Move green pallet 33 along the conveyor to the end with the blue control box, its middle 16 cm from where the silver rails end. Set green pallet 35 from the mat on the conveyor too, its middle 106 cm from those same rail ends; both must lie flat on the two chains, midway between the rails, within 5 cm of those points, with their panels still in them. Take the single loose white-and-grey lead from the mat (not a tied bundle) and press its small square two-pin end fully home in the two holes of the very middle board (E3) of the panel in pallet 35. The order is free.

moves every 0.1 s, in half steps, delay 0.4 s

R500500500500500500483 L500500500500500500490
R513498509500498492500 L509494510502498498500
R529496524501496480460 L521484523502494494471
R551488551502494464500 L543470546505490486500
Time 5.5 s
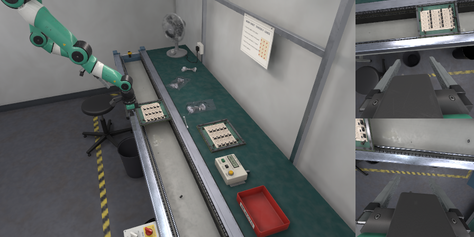C537 R430709519500600500529500404080e386605517 L372708629546588514529500404080e297616607

R567476578505490448500 L560458567507486480484
R560460603509488441500 L571448586509482477500
R537442616513484441500 L570444598507478480500
R509426618515484447500 L561442609507476484500
R487412613517484453500 L547442615505474488500
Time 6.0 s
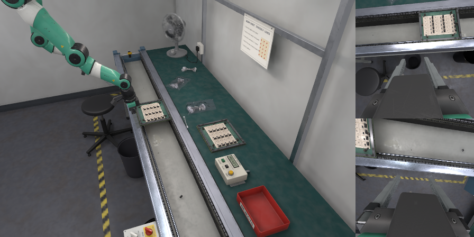C537 R435708524513599500531496405078e382608519 L376705634549585517533500405044e298617606

R472404604522484459500 L531442620505474490500
R464396594524486461500 L521442623504474492500
R455392583524486465500 L511442624506476492500
R448388573524486469500 L505442624506478492500
R444386565524484471500 L495440622506478494500
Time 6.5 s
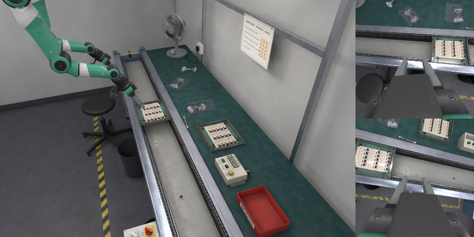C537 R440694547549587511538491408040e360616522 L389693655556577529547499412040e307618608

R443386555525486474500 L487438621506478494500
R449398545523488479500 L479436619508478494500
R458418535519490483500 L473436618508478494500
R471446524513492489500 L467436616508480494500
R485472513508496494500 L461434613508480496500
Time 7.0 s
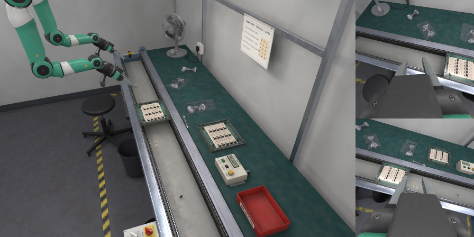C537 R430671563566569530546495411040e340618515 L391681681555573541561498421040e316618614

L454434607508482496500
L448436601508482498500
L451444589508484498500
L460456570506488498500
L475470546506492498500
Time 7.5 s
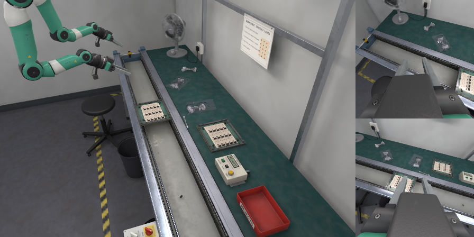C537 R423657569570559541550500414040e331617508 L386669704552568551571498430040e320617622

hold
L494494508
hold
L500500500
hold
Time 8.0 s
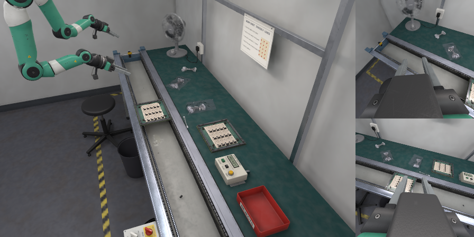C537 R423657569570559541550500414040e331617507 L377657722548564560578500437040e322616629

hold
hold
hold
hold
B500499500
B502494500
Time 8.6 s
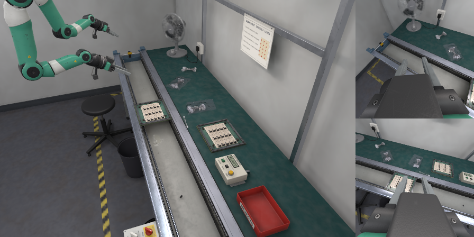C537 R423657569570559541550500414040e331617507 L376657722548564560578500438040e322616630

B506485500
B510475500
L504502498 B514464501
B518455501
B521447501
B523442501
B525437501
B526434501
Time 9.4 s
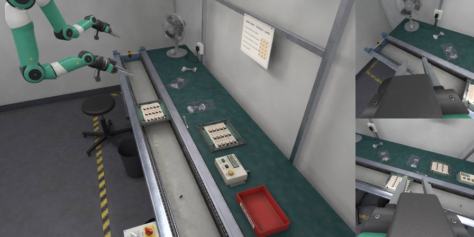C537 R428657564570559541550500414040e337617500 L381657716548564560578500438040e328616622

B527433501
B527434501
B526436501
B524440501
L498500500 B521446501
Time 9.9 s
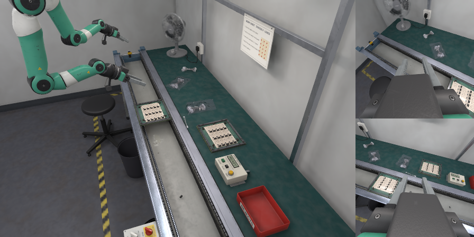C537 R449657537570559541551500414040e357617475 L402657689547564560579500438040e348616597

B518453501
B515461501
B511471501
B505481500
hold
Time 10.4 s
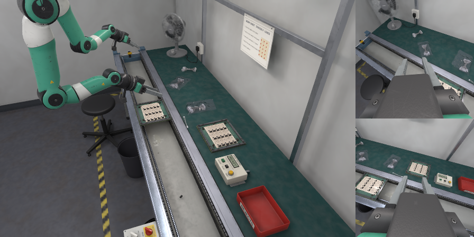C537 R471657511570559541551500414040e379617448 L423657663547564561579500438040e369616570

hold
hold
hold
hold
hold
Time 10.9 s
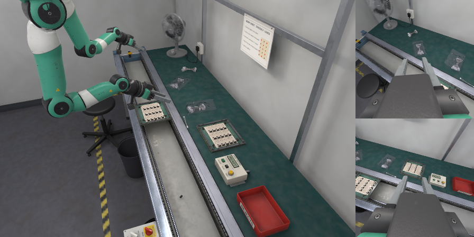C537 R479657499569559541551500414040e388617437 L431657651547564561579500439040e377616559

R500502500 L500502500
R500506500e500506500 L500506500e500506500
R500514500e500514500 L500514500e500514500
R500524500e500526500 L500524500e500526500
R500534500e500536500 L500534500e500536500
R500544500e500546500 L500544500e500546500
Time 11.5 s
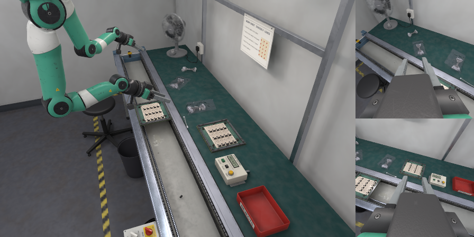C537 R479657500570559541551500414040e387617437 L431657652547564561579500439040e377616559

R500552500e500552500 L500552500e500552500
R500560500e500554500 L500560500e500554500
R500566500e500554500 L500566500e500554500
R500564500e500554500 L500564500e500554500
R500558500e500554500 L500558500e500554500
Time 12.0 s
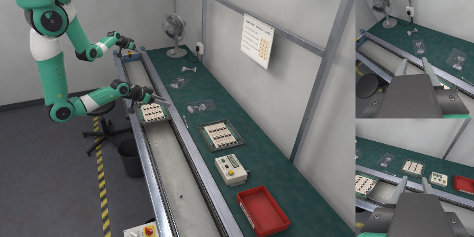C537 R479663500569559541551500414040e387622437 L431663652547564561579500439040e377621559

R500554500e500554500 L500554500e500554500
R500552500e500554500 L500552500e500554500
R500554500e500554500 L500554500e500554500
R500552500e500554500 L500552500e500554500
R500554500e500554500 L500554500e500554500
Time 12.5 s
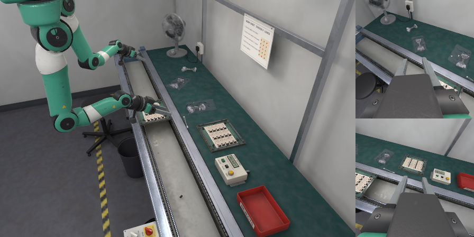C537 R479677500570559541551500414040e387634437 L431677652547564561579500439040e377633559

R500556500e500554500 L500556500e500554500
R500554500e500554500 L500554500e500554500
R500552500e500554500 L500552500e500554500
R500552500e500554500 L500552500e500554500
R500552500e500554500 L500554500e500554500
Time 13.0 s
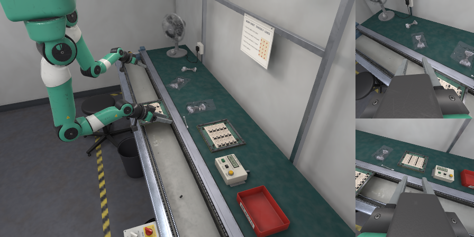C537 R479688500570559542551500414040e387645437 L431688652547564561579500439040e377644559

R500556500e500554500 L500556500e500554500
R500554500e500554500 L500554500e500554500
R500556500e500554500 L500554500e500554500
R500552500e500554500 L500552500e500554500
R500552500e500554500 L500552500e500554500
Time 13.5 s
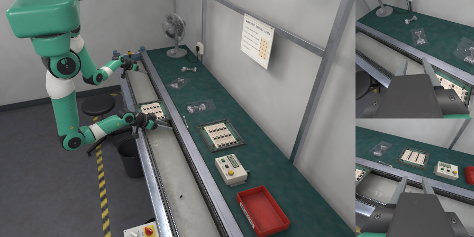C537 R479699500570559541551500414040e387657437 L431700652547564561579500439040e377656559

R500552500e500554500 L500552500e500554500
R500554500e500554500 L500554500e500554500
R500554500e500554500 L500554500e500554500
R500554500e500554500 L500554500e500554500
R500554500e500554500 L500554500e500554500
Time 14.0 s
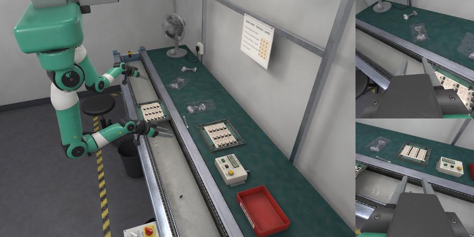C537 R479711500570559541551500414040e387668437 L431711652547564561579500439040e377667559

R500554500e500554500 L500554500e500554500
R500554500e500554500 L500554500e500554500
R500554500e500554500 L500554500e500554500
R500552500e500554500 L500552500e500554500
R500548500e500554500 L500548500e500554500
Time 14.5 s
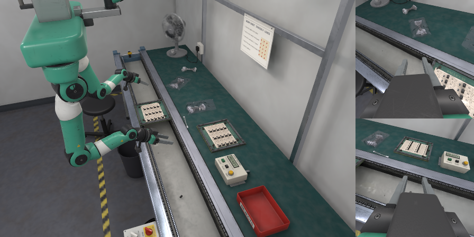C537 R479722500570559541551500414040e387680437 L431723652547564561579500439040e377678559

R500542500e500554500 L500542500e500554500
R500534500e500544500 L500534500e500544500
R500522500e500530500 L500524500e500530500
R500512500
hold
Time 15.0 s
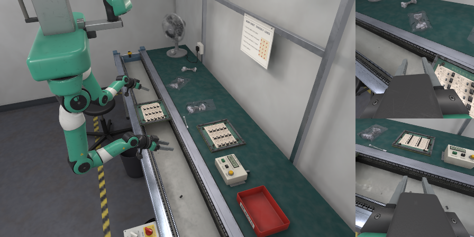C537 R479733500570559541551500414040e387691437 L431733652547564561579500439040e377690559

hold
hold
R500502500500500500460 L504524494496500502476
L507548490494502504460
L511576485490502507500
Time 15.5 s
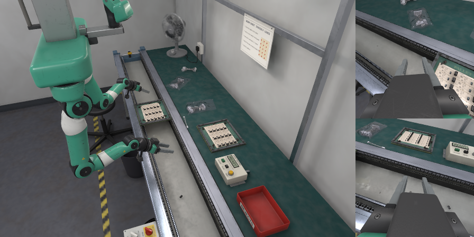C537 R479737500570559542551500414040e387697437 L431737652547564561579500439040e377696559

L511586483490504509500
L511576475490504507500
L512554465494506504500
L515530447496508502500
L522514429498512502500
L530504404500516500500
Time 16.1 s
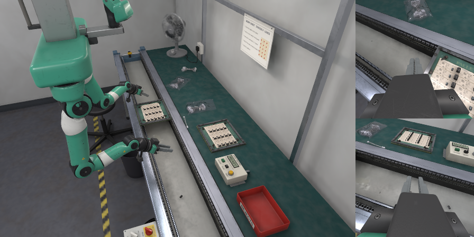C537 R479737500570559541551500414012e387697437 L432748650546568557578500438000e378695561

L539506377498522500500
L542506359498524500500
L543506355498526500500
L543506355498528502500
L545506353498530500500
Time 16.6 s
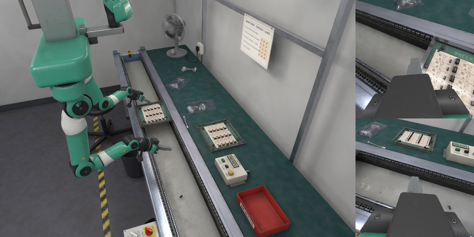C537 R479737500570559542551500414000e387697437 L435754642547570553575500434000e377697555

L545506353498532500500
L545506353498534500500
L545504353498536500500
L545502353498536500500
L545504353498536500500
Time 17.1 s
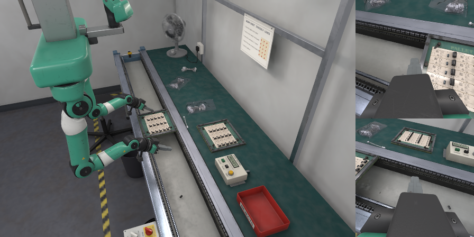C537 R479737500570559541551500414000e387697437 L445754611556570544561501421000e369699541

L545502353498536500500
L545502355498538500500
L545500355496538500500
L545500355496538498500
L545500355498536498500
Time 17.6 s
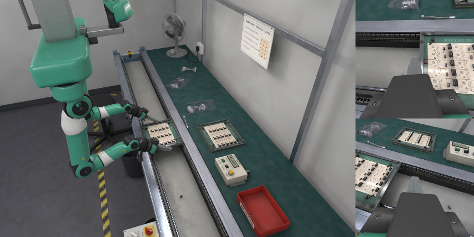C537 R479737500570559541551500414000e387697437 L453754584564571531542501409000e360698537

L543500355498536498500
L543500355498536500500
L542500361498534500500
L538500371498530502500
L530498394498524500500
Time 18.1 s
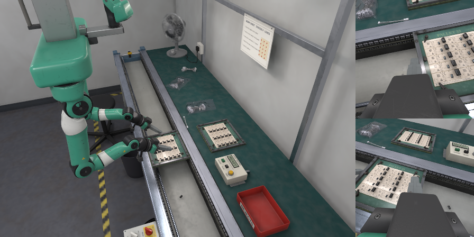C537 R479737500570559541551500414000e387697437 L463755551570571511515501401000e360698541

L522498425498518500500
L506492474498508498500
L491486525498496498500
L478474573500484496500
L468468606502476492500
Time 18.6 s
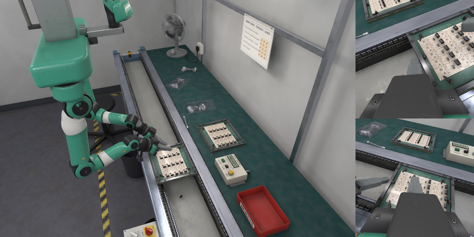C537 R479737500570559541551500414000e387697437 L471755524570571496493501400000e370699541

L461462623501470488500
R498500502 L460458631501468486500
R493504516498496502500 L458458635503466486500
R488510537498492502500 L458456637503466486500
R480516565496486504500 L458458635503466488500
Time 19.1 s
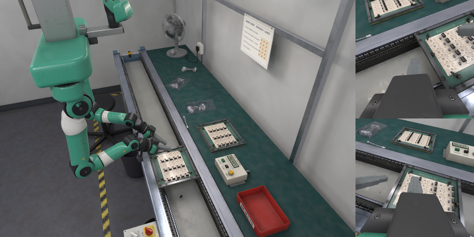C537 R479737500569559542551500414000e387697437 L470751529572569498496500400000e366698542

R471522588496482506500 L460458629503468488500
R466528600494478508500 L464466610503472490500
R466536600492478508500 L473472586504478492500
R473550580491482511500 L483484553502486494500
R481562557491486513500 L492492527
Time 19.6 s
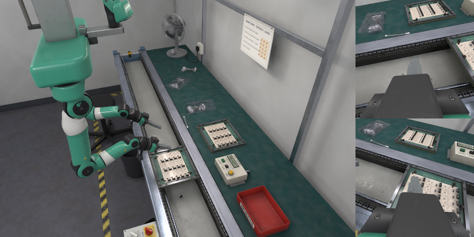C537 R477739505567560544554500416000e390698438 L461742556577562515519500402000e353697539

R490564531491492513500
R493556516493496510500
R496536506494498506500
R498518502
hold
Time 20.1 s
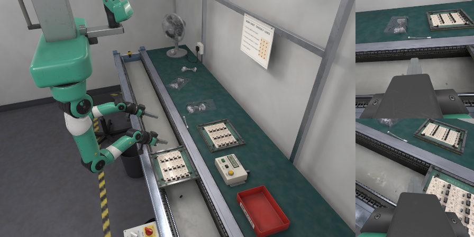C537 R471747523557566548565499424000e399699446 L456737572578557526533500405000e351696534

hold
hold
hold
hold
hold
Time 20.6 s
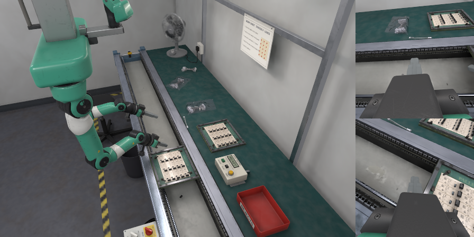C537 R470755525553571547567500425000e401698449 L456737573578557527533500406000e351696534

L500500502
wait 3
R505500484500504500500
R510498467500506502500
R517498447500510502500
R522498433500514500500
R531500410500522500500
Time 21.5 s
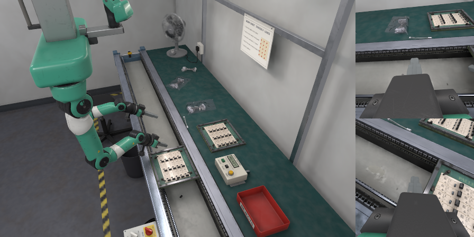C537 R470755525553571547567500425000e401698449 L456737573578557527533500406000e351696534

R537502384500528500500
R542502365498532500500
R544502359498532500500 L500500498
R544504357498534500500
R544504357498534500500
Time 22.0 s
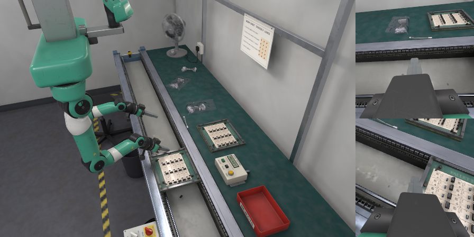C537 R474754515556571543561501421000e398699445 L456737573578557527533500406000e351696534

R543502355498536500500
R544500357498536500500
R544500357498538498500
R544500357498538498500
R544500357498536500500
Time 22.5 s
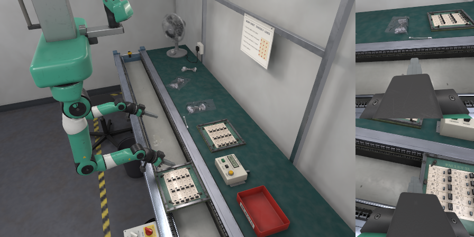C537 R483754484565571528539501408000e390698441 L456737573578557527533500406000e351696534

R544500357498536500500
R544500357498534500500
R543500355498534500500
R544500357498532500500
R544500357498532500500
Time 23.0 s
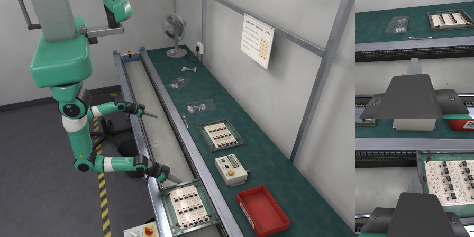C537 R492755454569571511514501401000e389698445 L456737573578557527533500406000e351696534

R542500359496530500500
R542498359498528500500
R542500359498526500500
R542500359498524500500
R542500359498524500500
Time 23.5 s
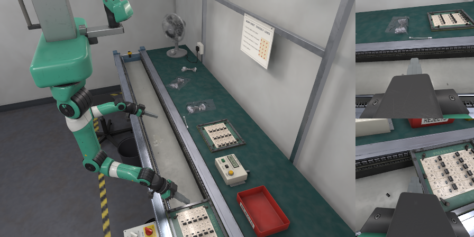C537 R501755425570571495491501400000e399699446 L456737573578557527533500406000e351696534

R540498363498522500500
R537498380498520500500
R530498398498516502500
R522498427498512502500
R515498447500508502500
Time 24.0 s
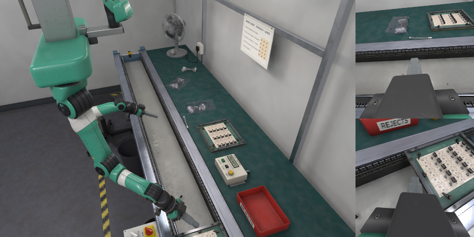C537 R510755396568571482474501403000e415696437 L456737573578557527533500406000e351696534

R510500459500506500500
R508500467500506500500
R507500478
R503500488
hold
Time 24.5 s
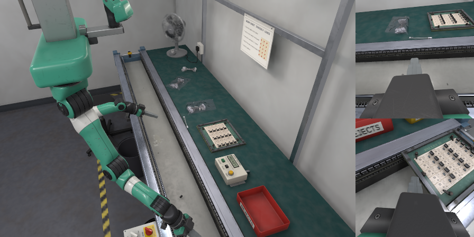C537 R515755379566571476465500406000e427690426 L456737573578557527533500406000e351696534

hold
hold
R496480508498498498500
R495458522496498494510
R501430544496494492506
R512418565495490490510
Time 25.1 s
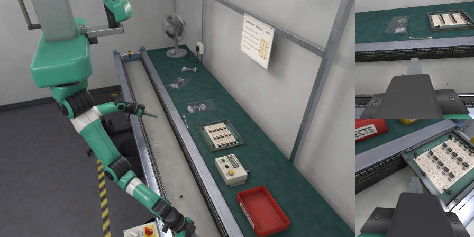C537 R516755374565571474463500407000e430688423 L456737573578557527533500406000e351696534

R539422584495486490500
R562436596496484492515
R578452606498482494500
R585456609498480494506 L504500500500500500510
R585460609498480494500 L520498503500500500507
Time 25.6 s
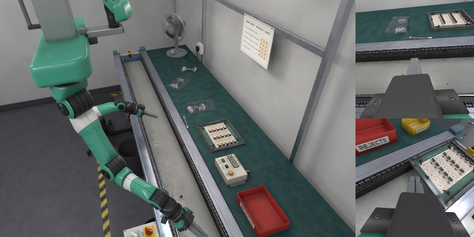C537 R516745380569568474466499406002e424692429 L456737573577557527533500406000e351696534

R583458611498480494503 L545496507500500500514
R577458614498480494500 L579492513502502498500
R569456618498480494500 L605488518502502498514
R559458621500480494500 L621484521502502496500
R552458625500480494500 L627480520502502496505
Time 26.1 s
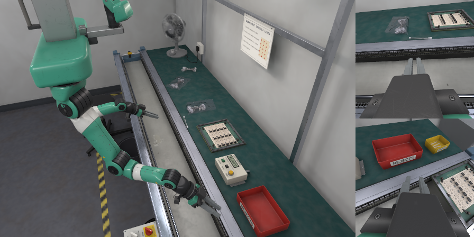C537 R531734401574564482478498403023e428692434 L456737573577557527533500406010e352696535

R546456628502482494500 L629472516502502496500
R542456628500482494500 L627464512502502496500
R540456630502482492500 L625454509502502496500
R538456630500482492500 L622448505502502496500
R532456630502482492500 L620440501502502496500
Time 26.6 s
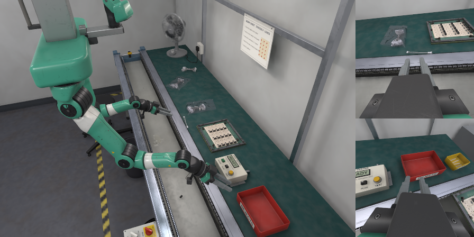C537 R546725426579561491491497400026e437688440 L477735577579555527532500405027e371699542

R526454631502482494500 L618434497502502496500
R516454633502482494500 L614428493502502496500
R508454634502484494500 L608422490500502496500
R500454634504484494500 L603414486500502496500
R496454634504484494500 L597410484500502496500
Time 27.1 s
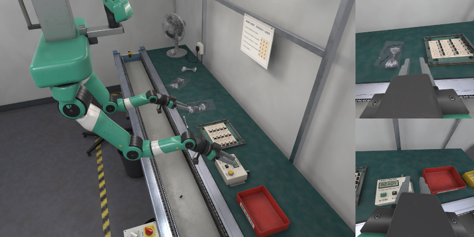C537 R555715456583556502505497400026e443684449 L507724578581552527531501405027e395694547

R492452635504484492500 L593408480502502496500
R492452633504484492500 L585412483502502496500
R490454631504484492500 L571426484502502496500
R491456625504484494500 L553444489500500496500
R492464605504486496500 L532466492
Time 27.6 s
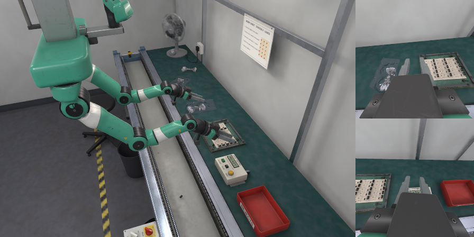C537 R556705484584552513516498401026e446681459 L529707576583549526530500405027e416681549

R495472580504490496500
R497484546502494498500
R497494522
hold
hold
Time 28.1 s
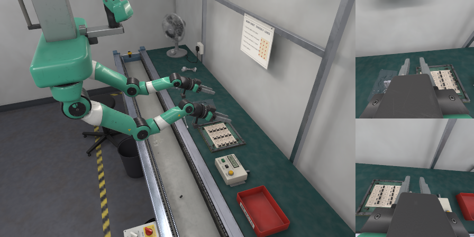C537 R555696510585548523527499404026e448676469 L542694573584547526529500404027e429668549

hold
R500502500 L500504500
R500510500e500512498 L500512500e500512500
R500524500e500526500 L500524500e500526500
R500540500e500542500 L500538500e500542500
R500552500e500552498 L500552500e500550500
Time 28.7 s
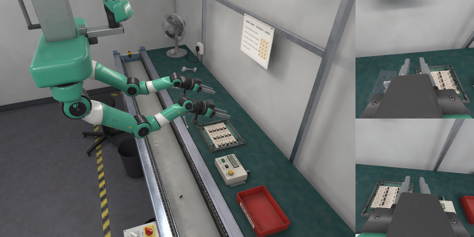C537 R554694514585547525528499404026e448674472 L542694573584547526529500404027e430668549

R500562500e500556498 L500564500e500554500
R500564500e498556498 L500564500e500554500
R500560500e500554498 L500560500e500554500
R500556500e500554498 L500554500e500554500
R500554500e500554498 L500554500e500554500
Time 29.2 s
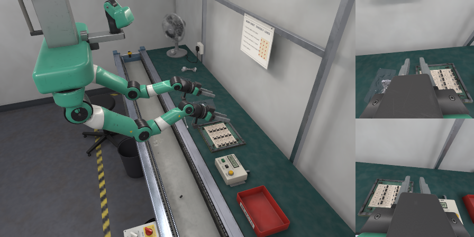C537 R554700514585547525528499404026e448680472 L542699573584547526529500404027e430673549

R500554500e500554498 L500554500e500554500
R500554500e500554498 L500554500e500554500
R500554500e500554500 L500554500e500554500
R500552500e500554500 L500552500e500554500
R500554500e500554500 L500554500e500554500
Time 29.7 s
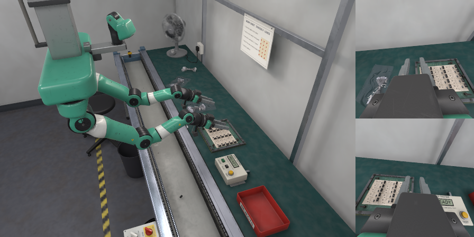C537 R554714514585547525528499404026e448691472 L542713573584547526529500404027e430685549

R500554500e500554498 L500556500e500554500
R500554500e500554500 L500554500e500554500
R500552500e500554500 L500552500e500554500
R500552500e500554500 L500550500e500554500
R500546500e502552500 L500546500e500554500
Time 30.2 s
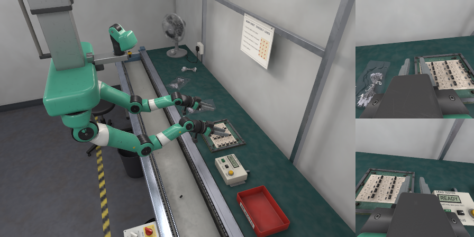C537 R554724514585547525528499404026e448703472 L542724573584547526529500404027e430696549

R500534500e502546500 L500534500e500546500
R500518500 L500520500
hold
hold
hold
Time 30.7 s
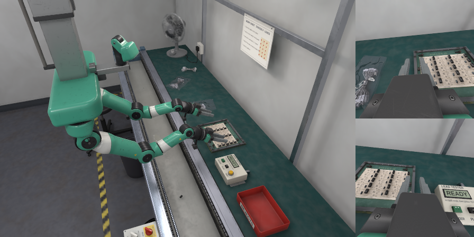C537 R554736514585547525528499404026e448714472 L542736573584547526529500404027e430708549

hold
R500518500498500506491 L500518500498502506494
R502534500497498514500 L500534502497502514500
R502550502495498520500 L502552504493502520500
R502554502493498522500 L502556504493500522500
R500546502495500518500 L500548502493500518500
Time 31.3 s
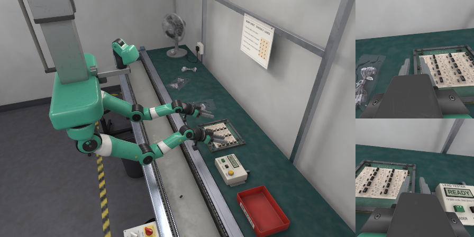C537 R554738514585547525528499404026e448718472 L542737573584547526529500404027e430711549

R500532500497500512500 L496534502497500512500
R498518500 L498518500
hold
R500502500 L500502500
hold
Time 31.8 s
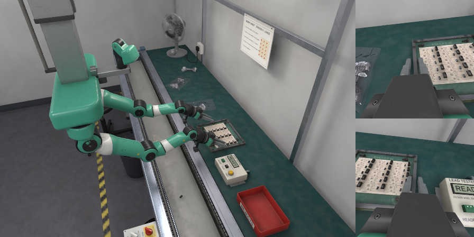C537 R555747515578559524529500404017e452713473 L542747573578559523529500404021e434704550

hold
R500504500498500502500 L500504500498498502500
R498506500 L500508500
R498510500 L500510500
R498512500 L500512500
R500512500 L498510500
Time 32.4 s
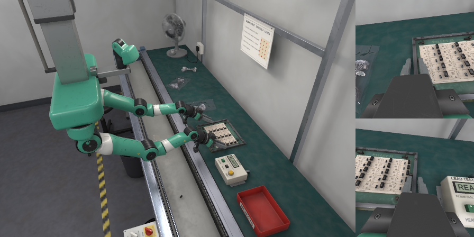C537 R555749515577560523529500404017e453712473 L542749573577560523528500404021e435703550

R500508500500500500497 L500508500500500500494
L500504500
R500506500 L500504500
R500506500 L500504500
R500506500 L500506500
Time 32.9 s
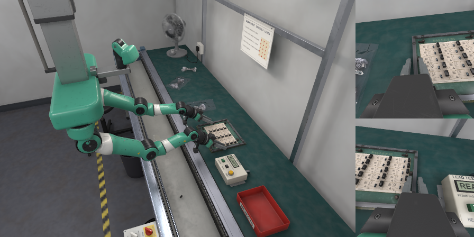C537 R554750515576561523529500404017e453712473 L542750573576561523529500404021e436701550

hold
hold
hold
R500500500500500500486 L500500500500500500485
hold
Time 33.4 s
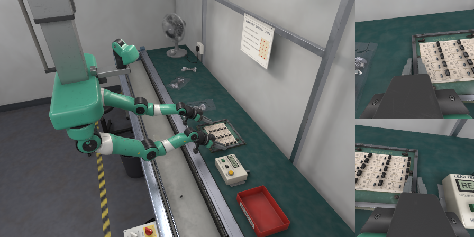C537 R554752515576561523529500404014e453712473 L542752573576561523529500404015e436701551

hold
hold
hold
hold
R500492500 L500492500
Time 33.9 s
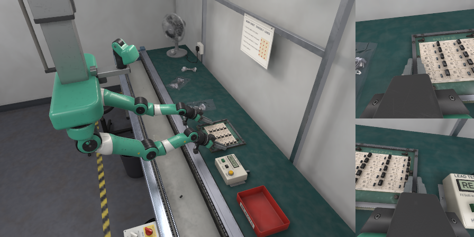C537 R554752515576561523529500404012e453712473 L542752573576561523529500404012e436700550

R502482500 L498482500
R502474500 L498474500
R504468500 L500468500
R504470500502500498500 L502468500
R504472500 L502470500502498498500
R504480500 L502480500
R504488500500500498500
R502494500
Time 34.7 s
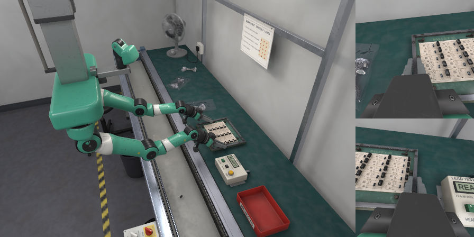C537 R554749515575561523530500404012e453712473 L542749573576561523530500404012e435702550

R500496500 L500498502
L500498502500500500500
hold
hold
B499501500
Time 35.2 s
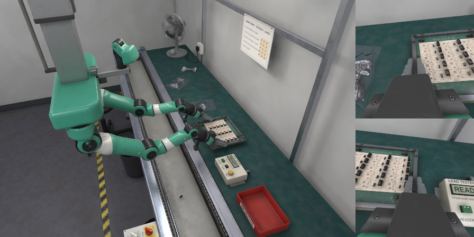C537 R555745515576561524530500405012e454711473 L542745573576561524530500405012e435703550

B495503500
B487507500
B476511500
B466516499
B457520499
B449524499
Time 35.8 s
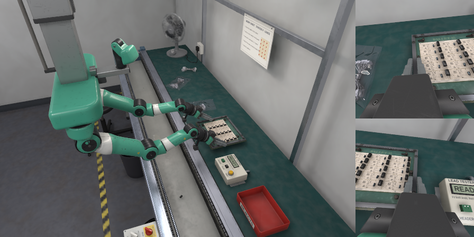C537 R554745515576561524530500405012e453711473 L541745573576561524530500405012e434703550

B443527499
B439529499
B436530499
B435530499
B436530499
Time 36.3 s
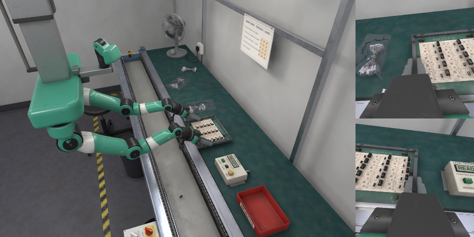C537 R532745518576561524530500405012e433711476 L519745576576561524530500405012e415703553

B438529499
B442528499
B447525499
B455522500
B463517500
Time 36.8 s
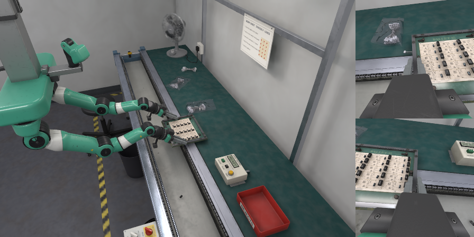C537 R495745522576561523529500404012e398711481 L483745580576561523529500404012e380703557

B472513500
B482508499
hold
hold
hold
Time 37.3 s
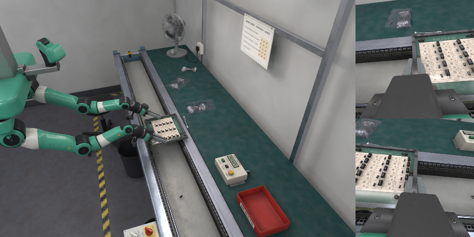C537 R469746526576561523529500404012e370712485 L457745584576561523529500404012e352703562

hold
hold
hold
hold
R502498500500500500500 L502498500
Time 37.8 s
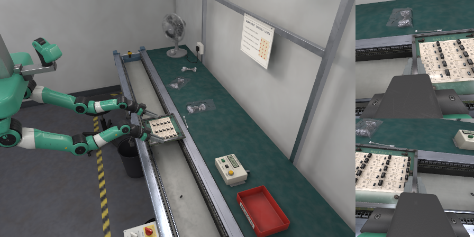C537 R467745526576561523529500404012e365712485 L455745584576561523529500404012e347703562

R496502500 L498502500
R494504500 L494504500
R492506500 L492506500
R490508501500500498500 L490508501
R490508501 L492508500
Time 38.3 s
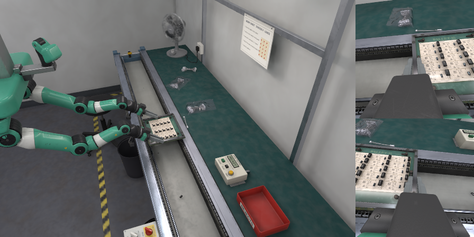C537 R466745526576561523529500404012e365712485 L454745584576561523529500404012e347703562

R490508501 L492508500
R492508500 L492508502500500498500
R492508500502500498500 L492508502
R492510500 L492508500
R492510500 L494510500
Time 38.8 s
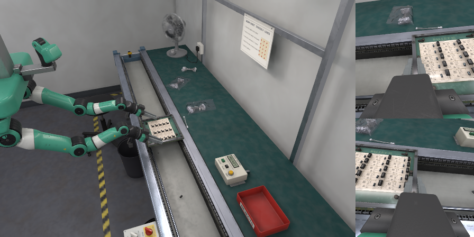C537 R464747526576561523529500404012e363714485 L452747584576561523529500404012e345706562

R494510500500500498500 L496510500502500498500
R498510500 L498512500
R500510502 L500510502
R500512502 L500510502
R500510500 L502510500
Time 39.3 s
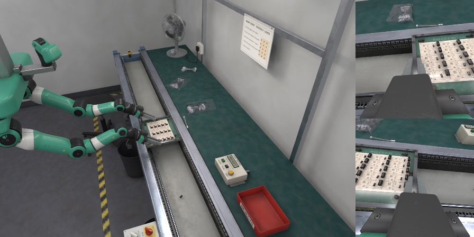C537 R462749526576560523529500404012e361716484 L450749584576561523529500404012e343710562

R500510500 L502508500
L502504500
hold
hold
hold
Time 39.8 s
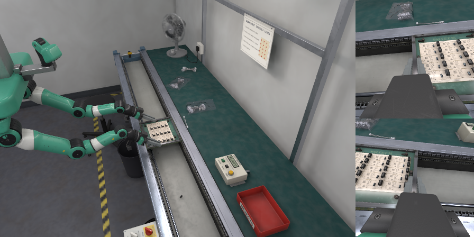C537 R462752526577560523529500404012e361717484 L450752584576560523529500404012e343710562

hold
R502502500500500500510 L500502500500500500510
R502502500500500500504 L500502500500500500507
hold
R500502502
hold
L500500500
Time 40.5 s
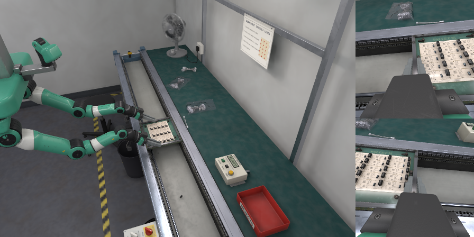C537 R462753526577560523529500404012e360717484 L450753584577560523529500404012e343710562

R500498500 L500496502
R498482500 L500480502500500498500
R500458500502500494500 L500458502502500494500
R504424496507502482500 L498426508505498482500
R509404489510504469511 L495406524510494469508
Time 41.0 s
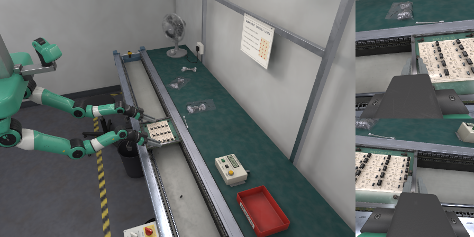C537 R462753526577559523529500404016e360717484 L450753584577560523529500404019e342711562

R521400477512510461500 L488406563514486463500
R534412462510514461510 L482420599514476465509
R545424453510518463500 L481434625512470467500
R549432449510520465500 L480440635512468471500
R547434451510518467500 L476444636512470471500
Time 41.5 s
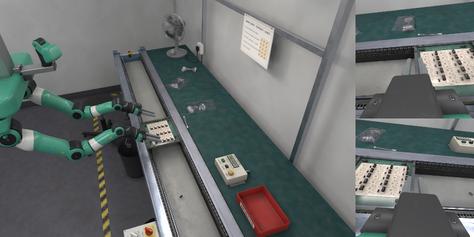C537 R463743525582553524528500404018e359719483 L450742586581553525530500405019e340714562

R543434455510516467500 L472444634514472471500
R540430462510512465500 L466442630516474471500
R536428466508510465503 L461438627516476471503
R530422472508504463500 L455434623518478471500
R523418485508498461500 L455430617520484469500
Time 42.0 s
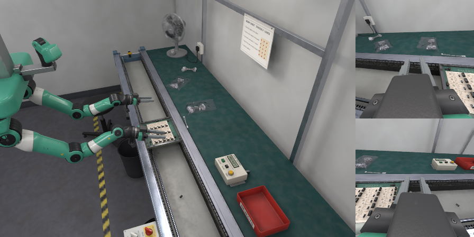C537 R472725515595526515515502401028e358721481 L446726613584528547549499413028e336718567

R512412505507486457500 L464420596524496467500
R500406530505474454500 L474412570526510466500
R479404555503460454500 L484406531530524466500
R462406570501452454500 L486406503532532468500
R442410576497448454500 L483408479534538470500
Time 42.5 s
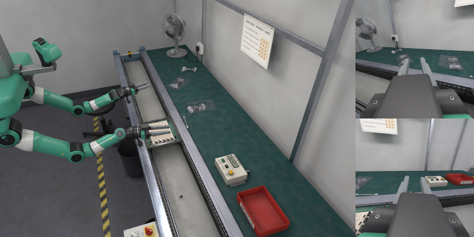C537 R479709509599499512512504401031e361719479 L438713639579503562562497421031e334717575

R430418574493450452500 L480414467534540472500
R428434570481458453500 L483430453531540480500
R432448568469468452500 L488448441529538486500
R438462564459478450500 L494466432528536494500
R442476564455482451500 L500480428526534500500
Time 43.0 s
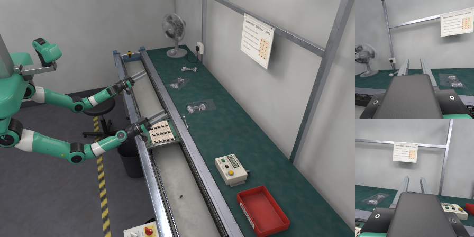C537 R474691520588470537538499408031e363718477 L435696644585475546548501412031e330716584

R444488561453484451500 L500490430522534505500
R444496561451484451500 L500500430521534509500
R443506557451482453500 L500510430521534513500
R443518555449482453500 L498522430521534517500
R445528549449480455500 L496532434519534521500
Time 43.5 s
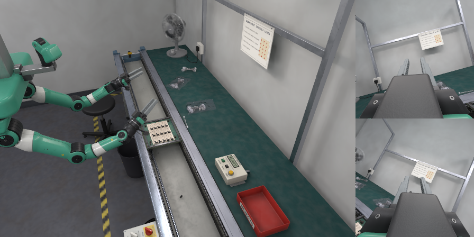C537 R461680535563456564552464423031e364716476 L432685632590460515523518404031e327716588

R445536545449480455500 L492542438518532525500
R444546541449478457500 L489552443516532529500
R444554535449478459500 L485562447514530535500
R446562527450476461500 L479572453512528539500
R447568519450474461500 L474578461513526543500
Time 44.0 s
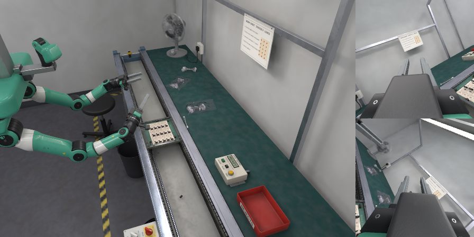C537 R449682547540465585540424450031e367713476 L432687617594469486497533406031e326716589

R450574509448472463500 L468586468511524545500
R452580501446472463500 L463590476509520550500
R455584489446470467500 L455596485507516554500
R457586479446468469500 L445600491505514558500
R458588464446466471500 L436600500506510562500
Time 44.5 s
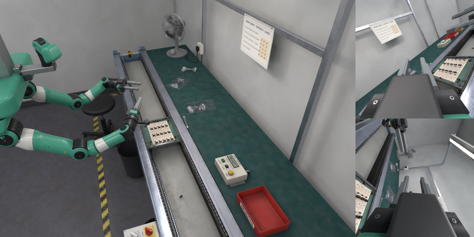C537 R436695554515494599516402491031e370710476 L428702606593498463466537414031e325716591

R459586454444466473500 L428598506504506564500
R461584444445466477500 L421596515504502566500
R464576440449468483500 L419590519502498564500
R473562446457472487500 L431572518501498554500
R479546457467480490500 L447552515500498542500
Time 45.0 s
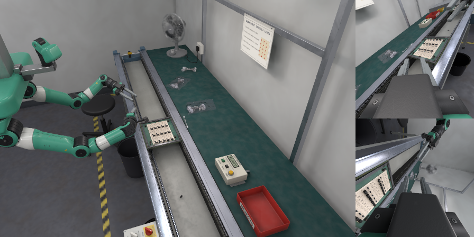C537 R427711552498527596492404527031e373706475 L418721603583532454446525420031e323716593

R488526475480488495500 L468530508501498524500
hold
R498502498
hold
hold
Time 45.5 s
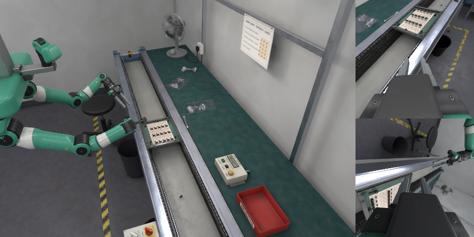C537 R420727540484560578471422555031e375703475 L402739607562565455441501419031e323715595

hold
hold
L502500500
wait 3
L500498500
R500490500e500490500 L500490500e502488500
R500474500e500474500 L500474500e502472500
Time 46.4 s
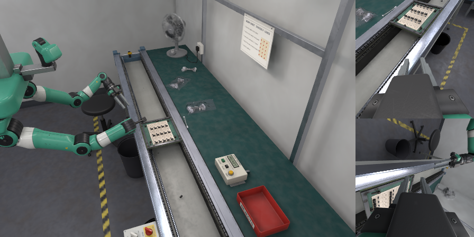C537 R420728539483562576470423556031e375702476 L401740607560567456441500419031e323715595

R500454500e500456500 L500454500e502454502
R500440500e502444500 L502440500e502444502
R500434500e502440500 L500432500e504440502
R500436500e502440500 L500436500e502440502
R500440500e500442500 L500440498e502442502
R500446500e500444500 L500448500e500444500
R500458500e498450500 L500460500e500448498
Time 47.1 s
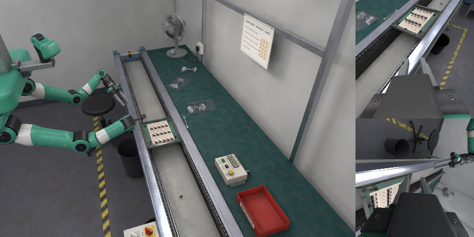C537 R420723539483562576470423556031e375696476 L401735607560567456441500419031e323709595

L500476500
hold
hold
hold
hold
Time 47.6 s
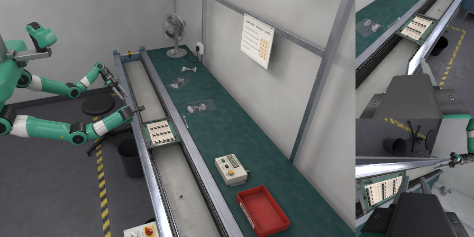C537 R420709539483562576470423556031e375684476 L402721607560567456441500419031e323697595

L500500500
B501500500
B506502495
B515506487
B526511477
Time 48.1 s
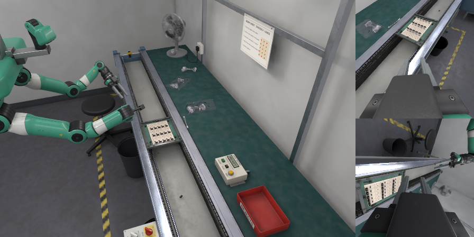C537 R420708539483562576470423556031e375682476 L402720607560567456441500419031e323695595

B537515468
B546519460
B554522454
B560524449
B564525445
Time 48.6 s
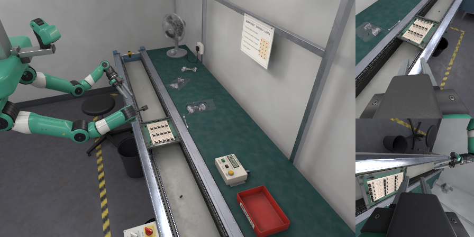C537 R427708538486562577473423558031e378682477 L412720607558567454438500422031e330695598

B566525443
B566525443
B564524445
B560523449
B554521454
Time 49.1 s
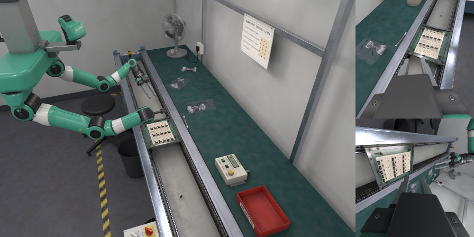C537 R456708534500562578483423561031e396682481 L453720604549567444425500434031e369695608

B545518460
B536515468
B526511478
B515506487
hold
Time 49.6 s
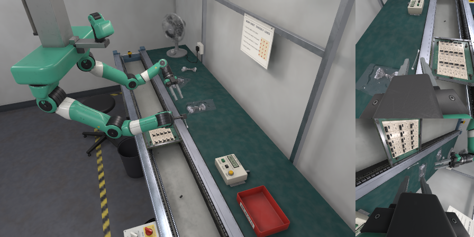C537 R485708523514562577494423563031e417682482 L495720593538567436414500448031e414695612

hold
hold
hold
hold
hold
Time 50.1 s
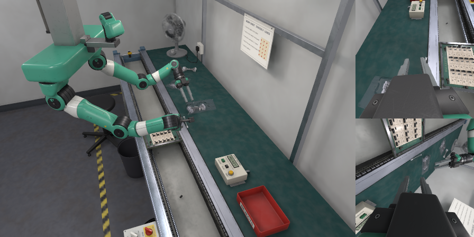C537 R494708518519562576498423564031e425682481 L507720587535567434411500453031e431695611

hold
L497516488500502500500
L496536474502506500497
L491564452504510502500
L488582439504514502500
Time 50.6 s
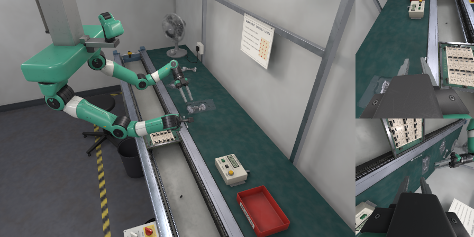C537 R493708518518562576498423564031e425682481 L507720587535567434412500453031e431695611

L488596431506514504500
L488600427506516502500
L488592435506514502500
L489576445504512502500
L492554464502508502500
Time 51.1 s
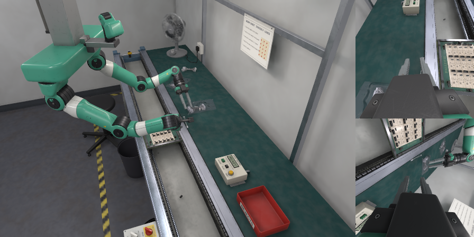C537 R493708519518562576498423564031e425682481 L506730580530568433409500459028e430697608

L497534478
hold
hold
hold
hold
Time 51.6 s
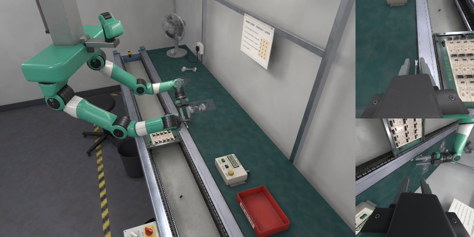C537 R493708518519562576498423564031e425682481 L503747568523570433405500467028e430699601

hold
hold
L498500502
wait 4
L500508494502500500489
L499514490
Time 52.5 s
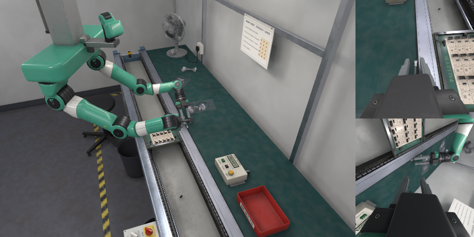C537 R493708518518562576498423564031e425682481 L503748567523571433405500468028e430699601

L497520488
L497520488
L500516492
L500514494
L502508496
L504506500
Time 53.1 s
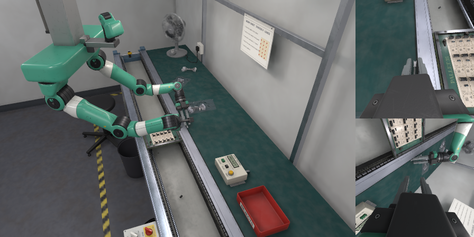C537 R493708518518562576498423564031e425682481 L503750566523571433405500468017e430699600

L506504500
L510504501
L514504503
L518504505
L522504505
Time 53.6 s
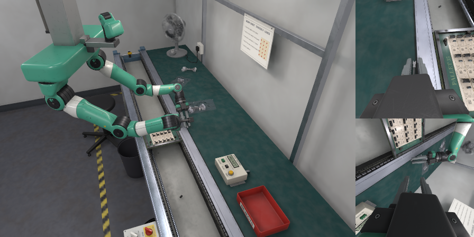C537 R493708519518562576498423564031e425682481 L503753565522571433405500468017e430699600

L524504507
L522506505
L516504503
hold
L512504501
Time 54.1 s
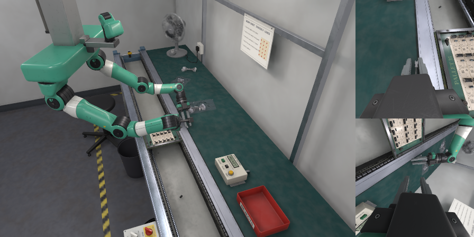C537 R493708519518562576498423564031e425682481 L505753566522571433405499468018e433695601

hold
hold
hold
hold
L498502502500500498500
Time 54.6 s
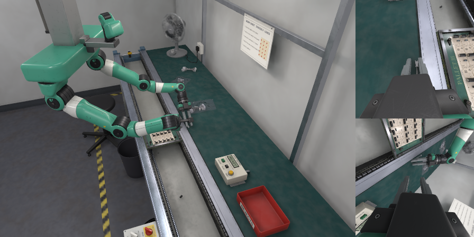C537 R493708518518562576498423564031e425682481 L506753566522571433405499468017e436691601

L498502502
L496504500500500498500
L498502500
hold
hold
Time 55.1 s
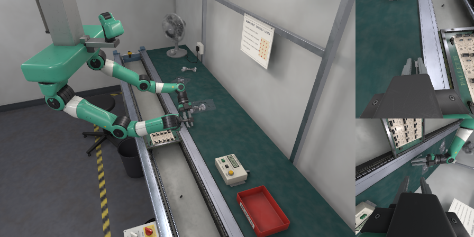C537 R493708518519562576498423564031e425682481 L507753566523571433405500468017e436691601

L500500500500500500483
hold
hold
hold
hold
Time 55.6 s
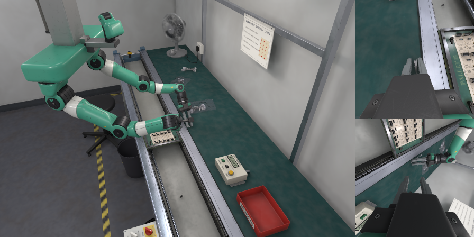C537 R493708519518562576498423564031e425682481 L507754566523571433405501468017e435693601

hold
L500478500
L500454500500500498500
L498426494500502496500
L489414487502508492500
L480424473503516484500
L470444460505524478500
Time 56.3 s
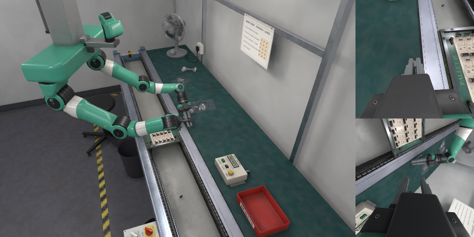C537 R493708519518562576498423564031e425682481 L507753566523571433405501468008e435693601

L461468450506528472500
L459482446508532467500
L461488444508532465500
L461492444508532467500
L461490444508532467500
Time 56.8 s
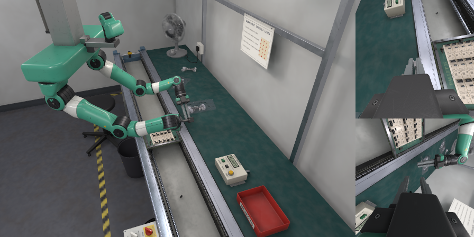C537 R493708519518562576498423564031e425682481 L505738563525570433404510474008e430699599

L461490446508532467500
L461490446508532465500
L461492446508532465500
L461492446508532465500
L461490444508532467500
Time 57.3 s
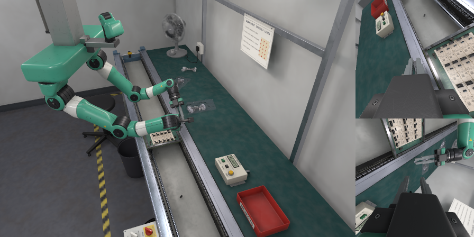C537 R493708519518562576498423564031e425682481 L496735551526569432406534497008e422706594

R500500502498496494500 L461490444508532467500
R500502502495490488497 L461490446508532467500
R500504504493482480500 L461490446508532467500
R500504506492476474500 L459490446508532465500
R500504506490472471500 L459490444508532465500
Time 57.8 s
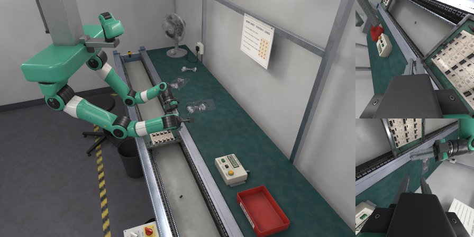C537 R493708519518562576498423564031e425682481 L487733539527566430421557523008e415711589

R498504506490472469500 L459492446508532465500
R498504506488470467500 L461490446508532467500
R498506508488472467500 L461490446508532467500
R495516518490474471500 L463490450508530469500
R488530529490478475500 L467492456506526474500
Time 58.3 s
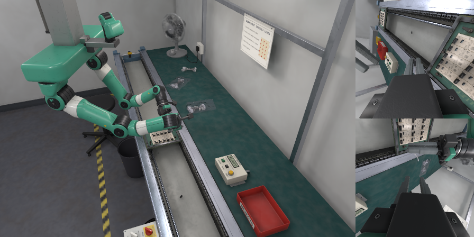C537 R493708520517564575476429566028e425682482 L478731527527564428445572543008e409714586

R480540539495484484500 L472496466505518482500
R478544541497492490500 L478498473501512488500
R478546541 L487498483
R478546539
R482536533500500500500
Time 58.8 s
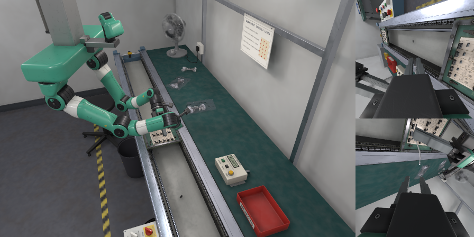C537 R492712523517566573449442564028e425684484 L470729517525562426473578557008e405716582

R487526523 L500500500
hold
R498506504
hold
hold
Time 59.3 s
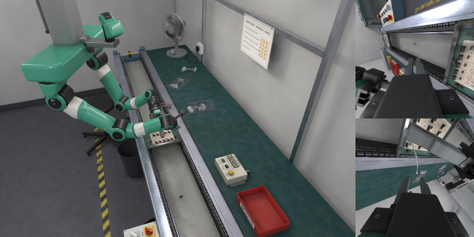C537 R488721531517566573446444563028e420692489 L468728514525562425478579558008e403716581

hold
R494506504500500500492
R488510509500498500489
R485516513
R485516513
R489516511
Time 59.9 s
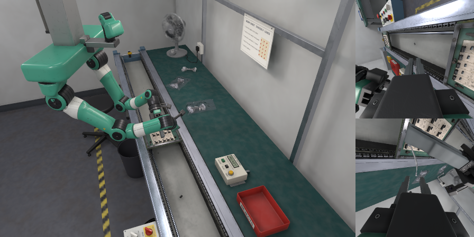C537 R487722532517566573446444563028e419694490 L468728514525562425478579558008e403716581

R490516509
hold
hold
hold
R500500500500500500483
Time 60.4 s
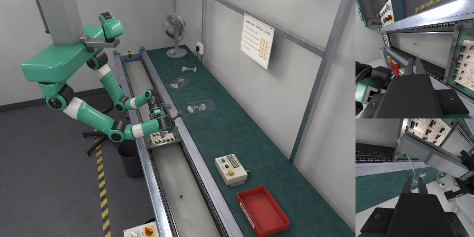C537 R485725534517566573446444563017e416696491 L468728514525562425478579558008e403716581

hold
hold
hold
hold
hold
L498498506500500500516
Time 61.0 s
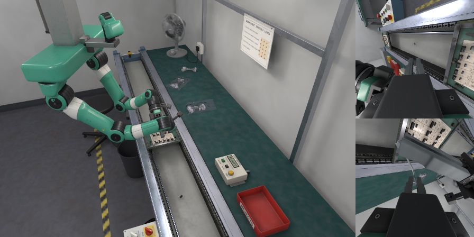C537 R484726535517566573446444563005e416697491 L468728514525562425478579558008e403716581

L495494514500498500517
L488486537500494500500
L481478559500488500500
L477472590500480504500
L476470610499472510500
L490482607495464522500
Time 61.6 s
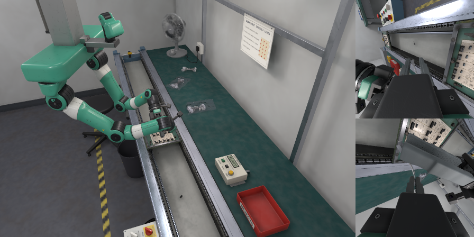C537 R484726535517566573446444563004e416697491 L468728515525562425478579558024e403716582

L507496590492460535500
L524512567489458543500
L533518550487458547500
L535522544485460547500
R498502500500502502500 L533520542485460547500
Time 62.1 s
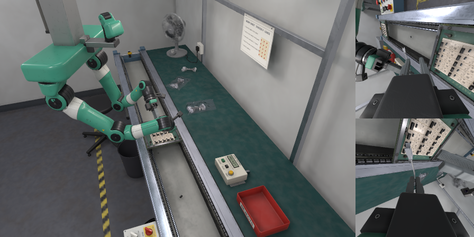C537 R484726535517566573446444563004e416697491 L464723534534563430462577551025e397719588

R494504504501506510500 L533520544487458547500
R491508513501512520500 L531518544487458547500
R485514521504520534500 L529518546487458547500
R480518527505526544500 L529516546487456547500
R476522531505530552500 L527516548487456545500
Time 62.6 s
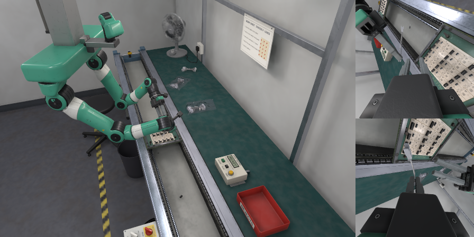C537 R484726535517566573447444563004e416697491 L471727545532567433426562527025e401718591

R474522534505532554500 L525516547487456545500
R472522534505534556500 L523516547487458545500
R472520534503534556500 L523518545487462543500
R472520532503534556500 L522528535486472539500
R472520532501534554500 L523540523488484535500
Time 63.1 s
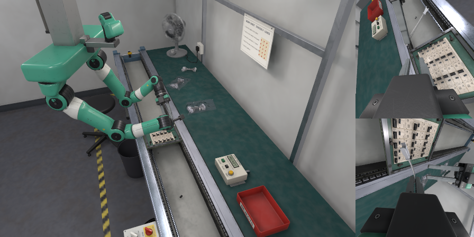C537 R480729540510567573475431567004e415698493 L477730555529571436406534495025e407716594

R470520532499534554500 L522550503489502523500
R470520532497534554500 L517550489495516512500
R470520530497534556500 L513544481496520502500
R470520530497534556500 L507532484498516500500
R468520528495534554500 L505520490
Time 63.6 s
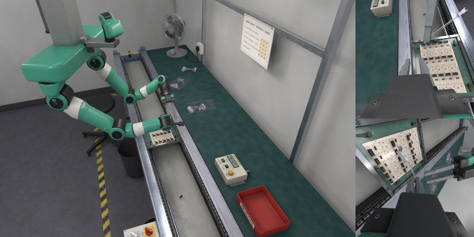C537 R474734547501568574521428566004e415698497 L482736562522572434404503472025e412713597

R466520530493534554500
R466520528491534555500
R466518528491534555500
R465518526491534555500
R465518526489534555500
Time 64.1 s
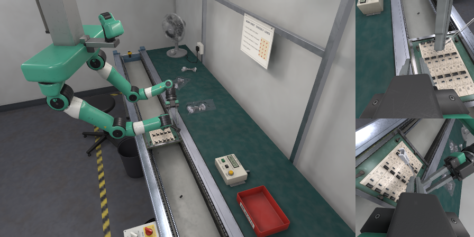C537 R468738553492568573563447556004e414698500 L484744559512571430402499483025e418709598

R465522526489532551500
R469524526489528545500
R477532523492520533500
R485538521
R493534514
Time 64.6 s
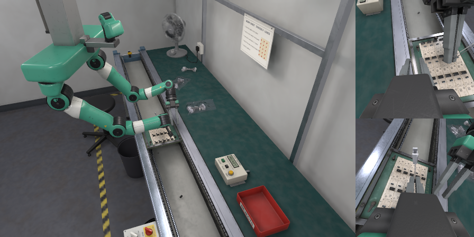C537 R461742559484568572588478541004e413699503 L484744559512571431402500482025e418709597

R497526510
R498514506500500500500
hold
hold
hold
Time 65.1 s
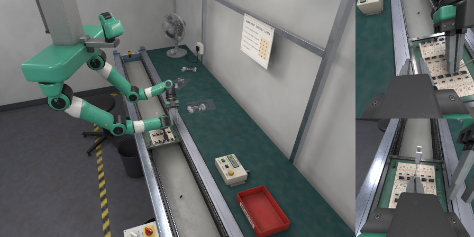C537 R457749564478567571596500529004e413699506 L484744559512571431402500482025e418709597

hold
R500504498
R502508496
R502510496
R502508498
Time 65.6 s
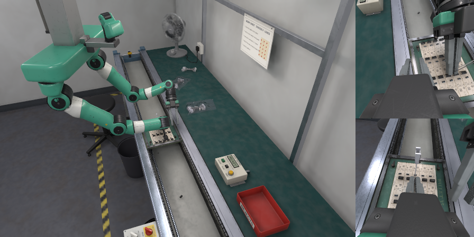C537 R457750565478567571596500529004e413699506 L484744559512571431402500482025e418709597

R500506500
R500506500
R500500500
hold
hold
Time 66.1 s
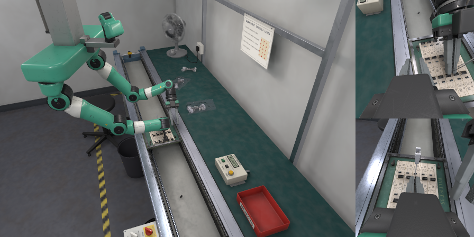C537 R457751564478567571596500529004e414698506 L484744559512571431402500482025e418709597

hold
hold
hold
hold
hold
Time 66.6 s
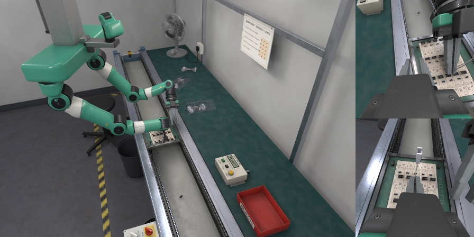C537 R457751564478567571596500529004e413698506 L484744559512571431402500482025e418709597

R500500502
R500502502
R500504502
R498506500
R500500500
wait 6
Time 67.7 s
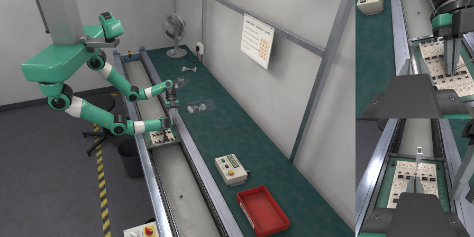C537 R457751564478567571596500529004e414698506 L484744559512571431402500482025e418709597

hold
R498500502
R498502502
hold
R500506500
hold
R500500500
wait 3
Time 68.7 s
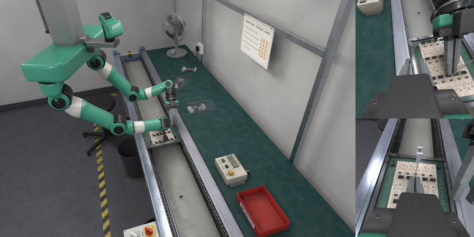C537 R457751564478567571596500529004e413698506 L484744559512571431402500482025e418709597

hold
hold
hold
R500498500
R500498498
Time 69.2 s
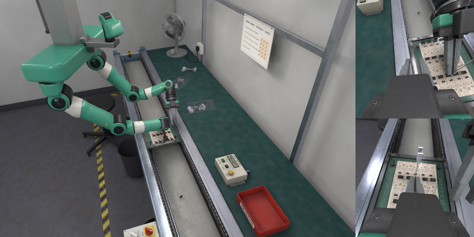C537 R457751564478567571596500529004e413698506 L484744559512571431402500482025e418709597

R502498496
hold
hold
hold
hold
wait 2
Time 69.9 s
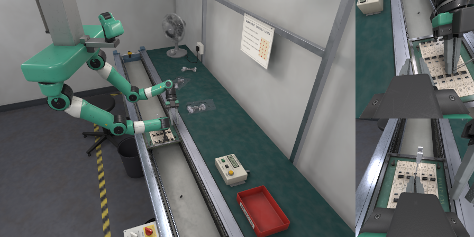C537 R457751564478567571596500529004e413698506 L484744559512571431402500482025e418709597

R500502500
hold
R500504500
hold
hold
hold
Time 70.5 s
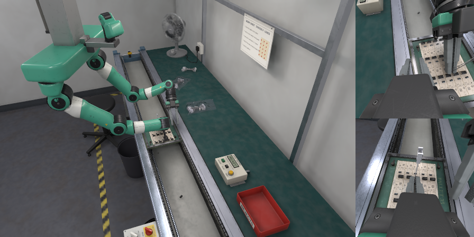C537 R457751564478567571596500529004e413698506 L484744559512571431402500482025e418709597

R500504500
R500508500
R500510500
hold
hold
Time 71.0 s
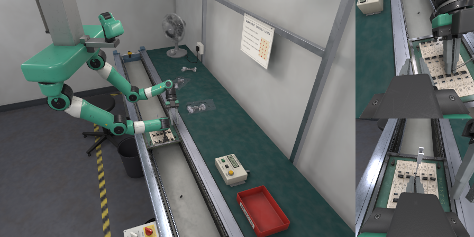C537 R457752564478567571596500529004e414698506 L484744559512571431402500482025e418709597

R500508500
hold
hold
hold
R498504500498502500514
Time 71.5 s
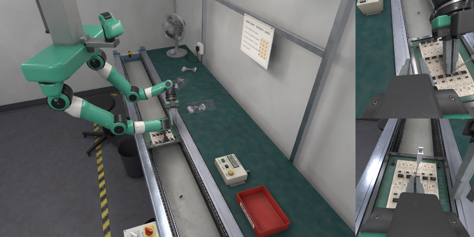C537 R457752564478567571596500529004e414698506 L484744559512571431402500482025e418709597

R498502500
R498500500
R500496500 L500498502
R503490490 L500492508500494500500
R507480480 L499484518500486500500
R510470467 L498474532500478500500
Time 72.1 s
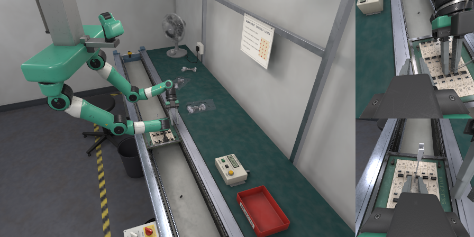C537 R457753564478567571596501529018e414698506 L484744559512571431402500482025e418709597

R511464457500504500500 L497466544500470500500
R517456443500514500500 L497458552500464500500
R518446429500524500500 L497454556500462500500
R519440419500530500500 L497454554500462500500
R519440419500532500500 L497458552498464500500
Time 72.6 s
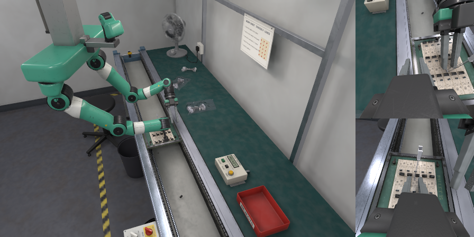C537 R458749560479567571596500528018e413699505 L484741563518571432403500474025e416710598

R516450431500528500500 L501466544498470500500
R511462447500522500500 L500474532500478500500
R506478470 L499484518500488500500
R503490486
L500498502
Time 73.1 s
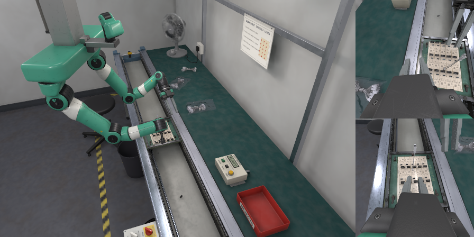C537 R461739547491568573599500513018e409704497 L483732573535571439413500451025e410714601

hold
hold
hold
hold
hold
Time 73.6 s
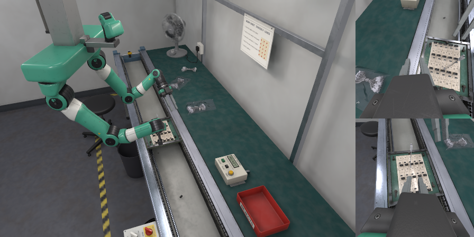C537 R463734540498568574600500503018e407706494 L483729578541571442418500443025e408714602

hold
hold
hold
hold
hold
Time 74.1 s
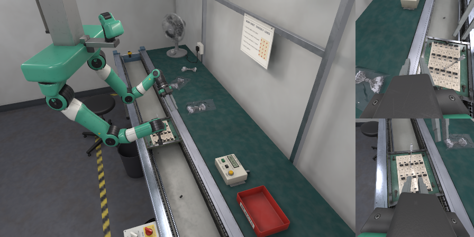C537 R463734540498568574600500503018e407706494 L483729578541571442418500443025e408714602

hold
hold
hold
hold
hold
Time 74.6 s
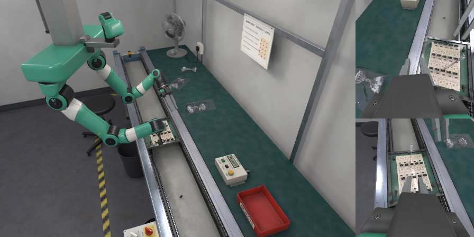C537 R463734540498568574600500503018e407706494 L483729578541571442418500443025e408714602

done
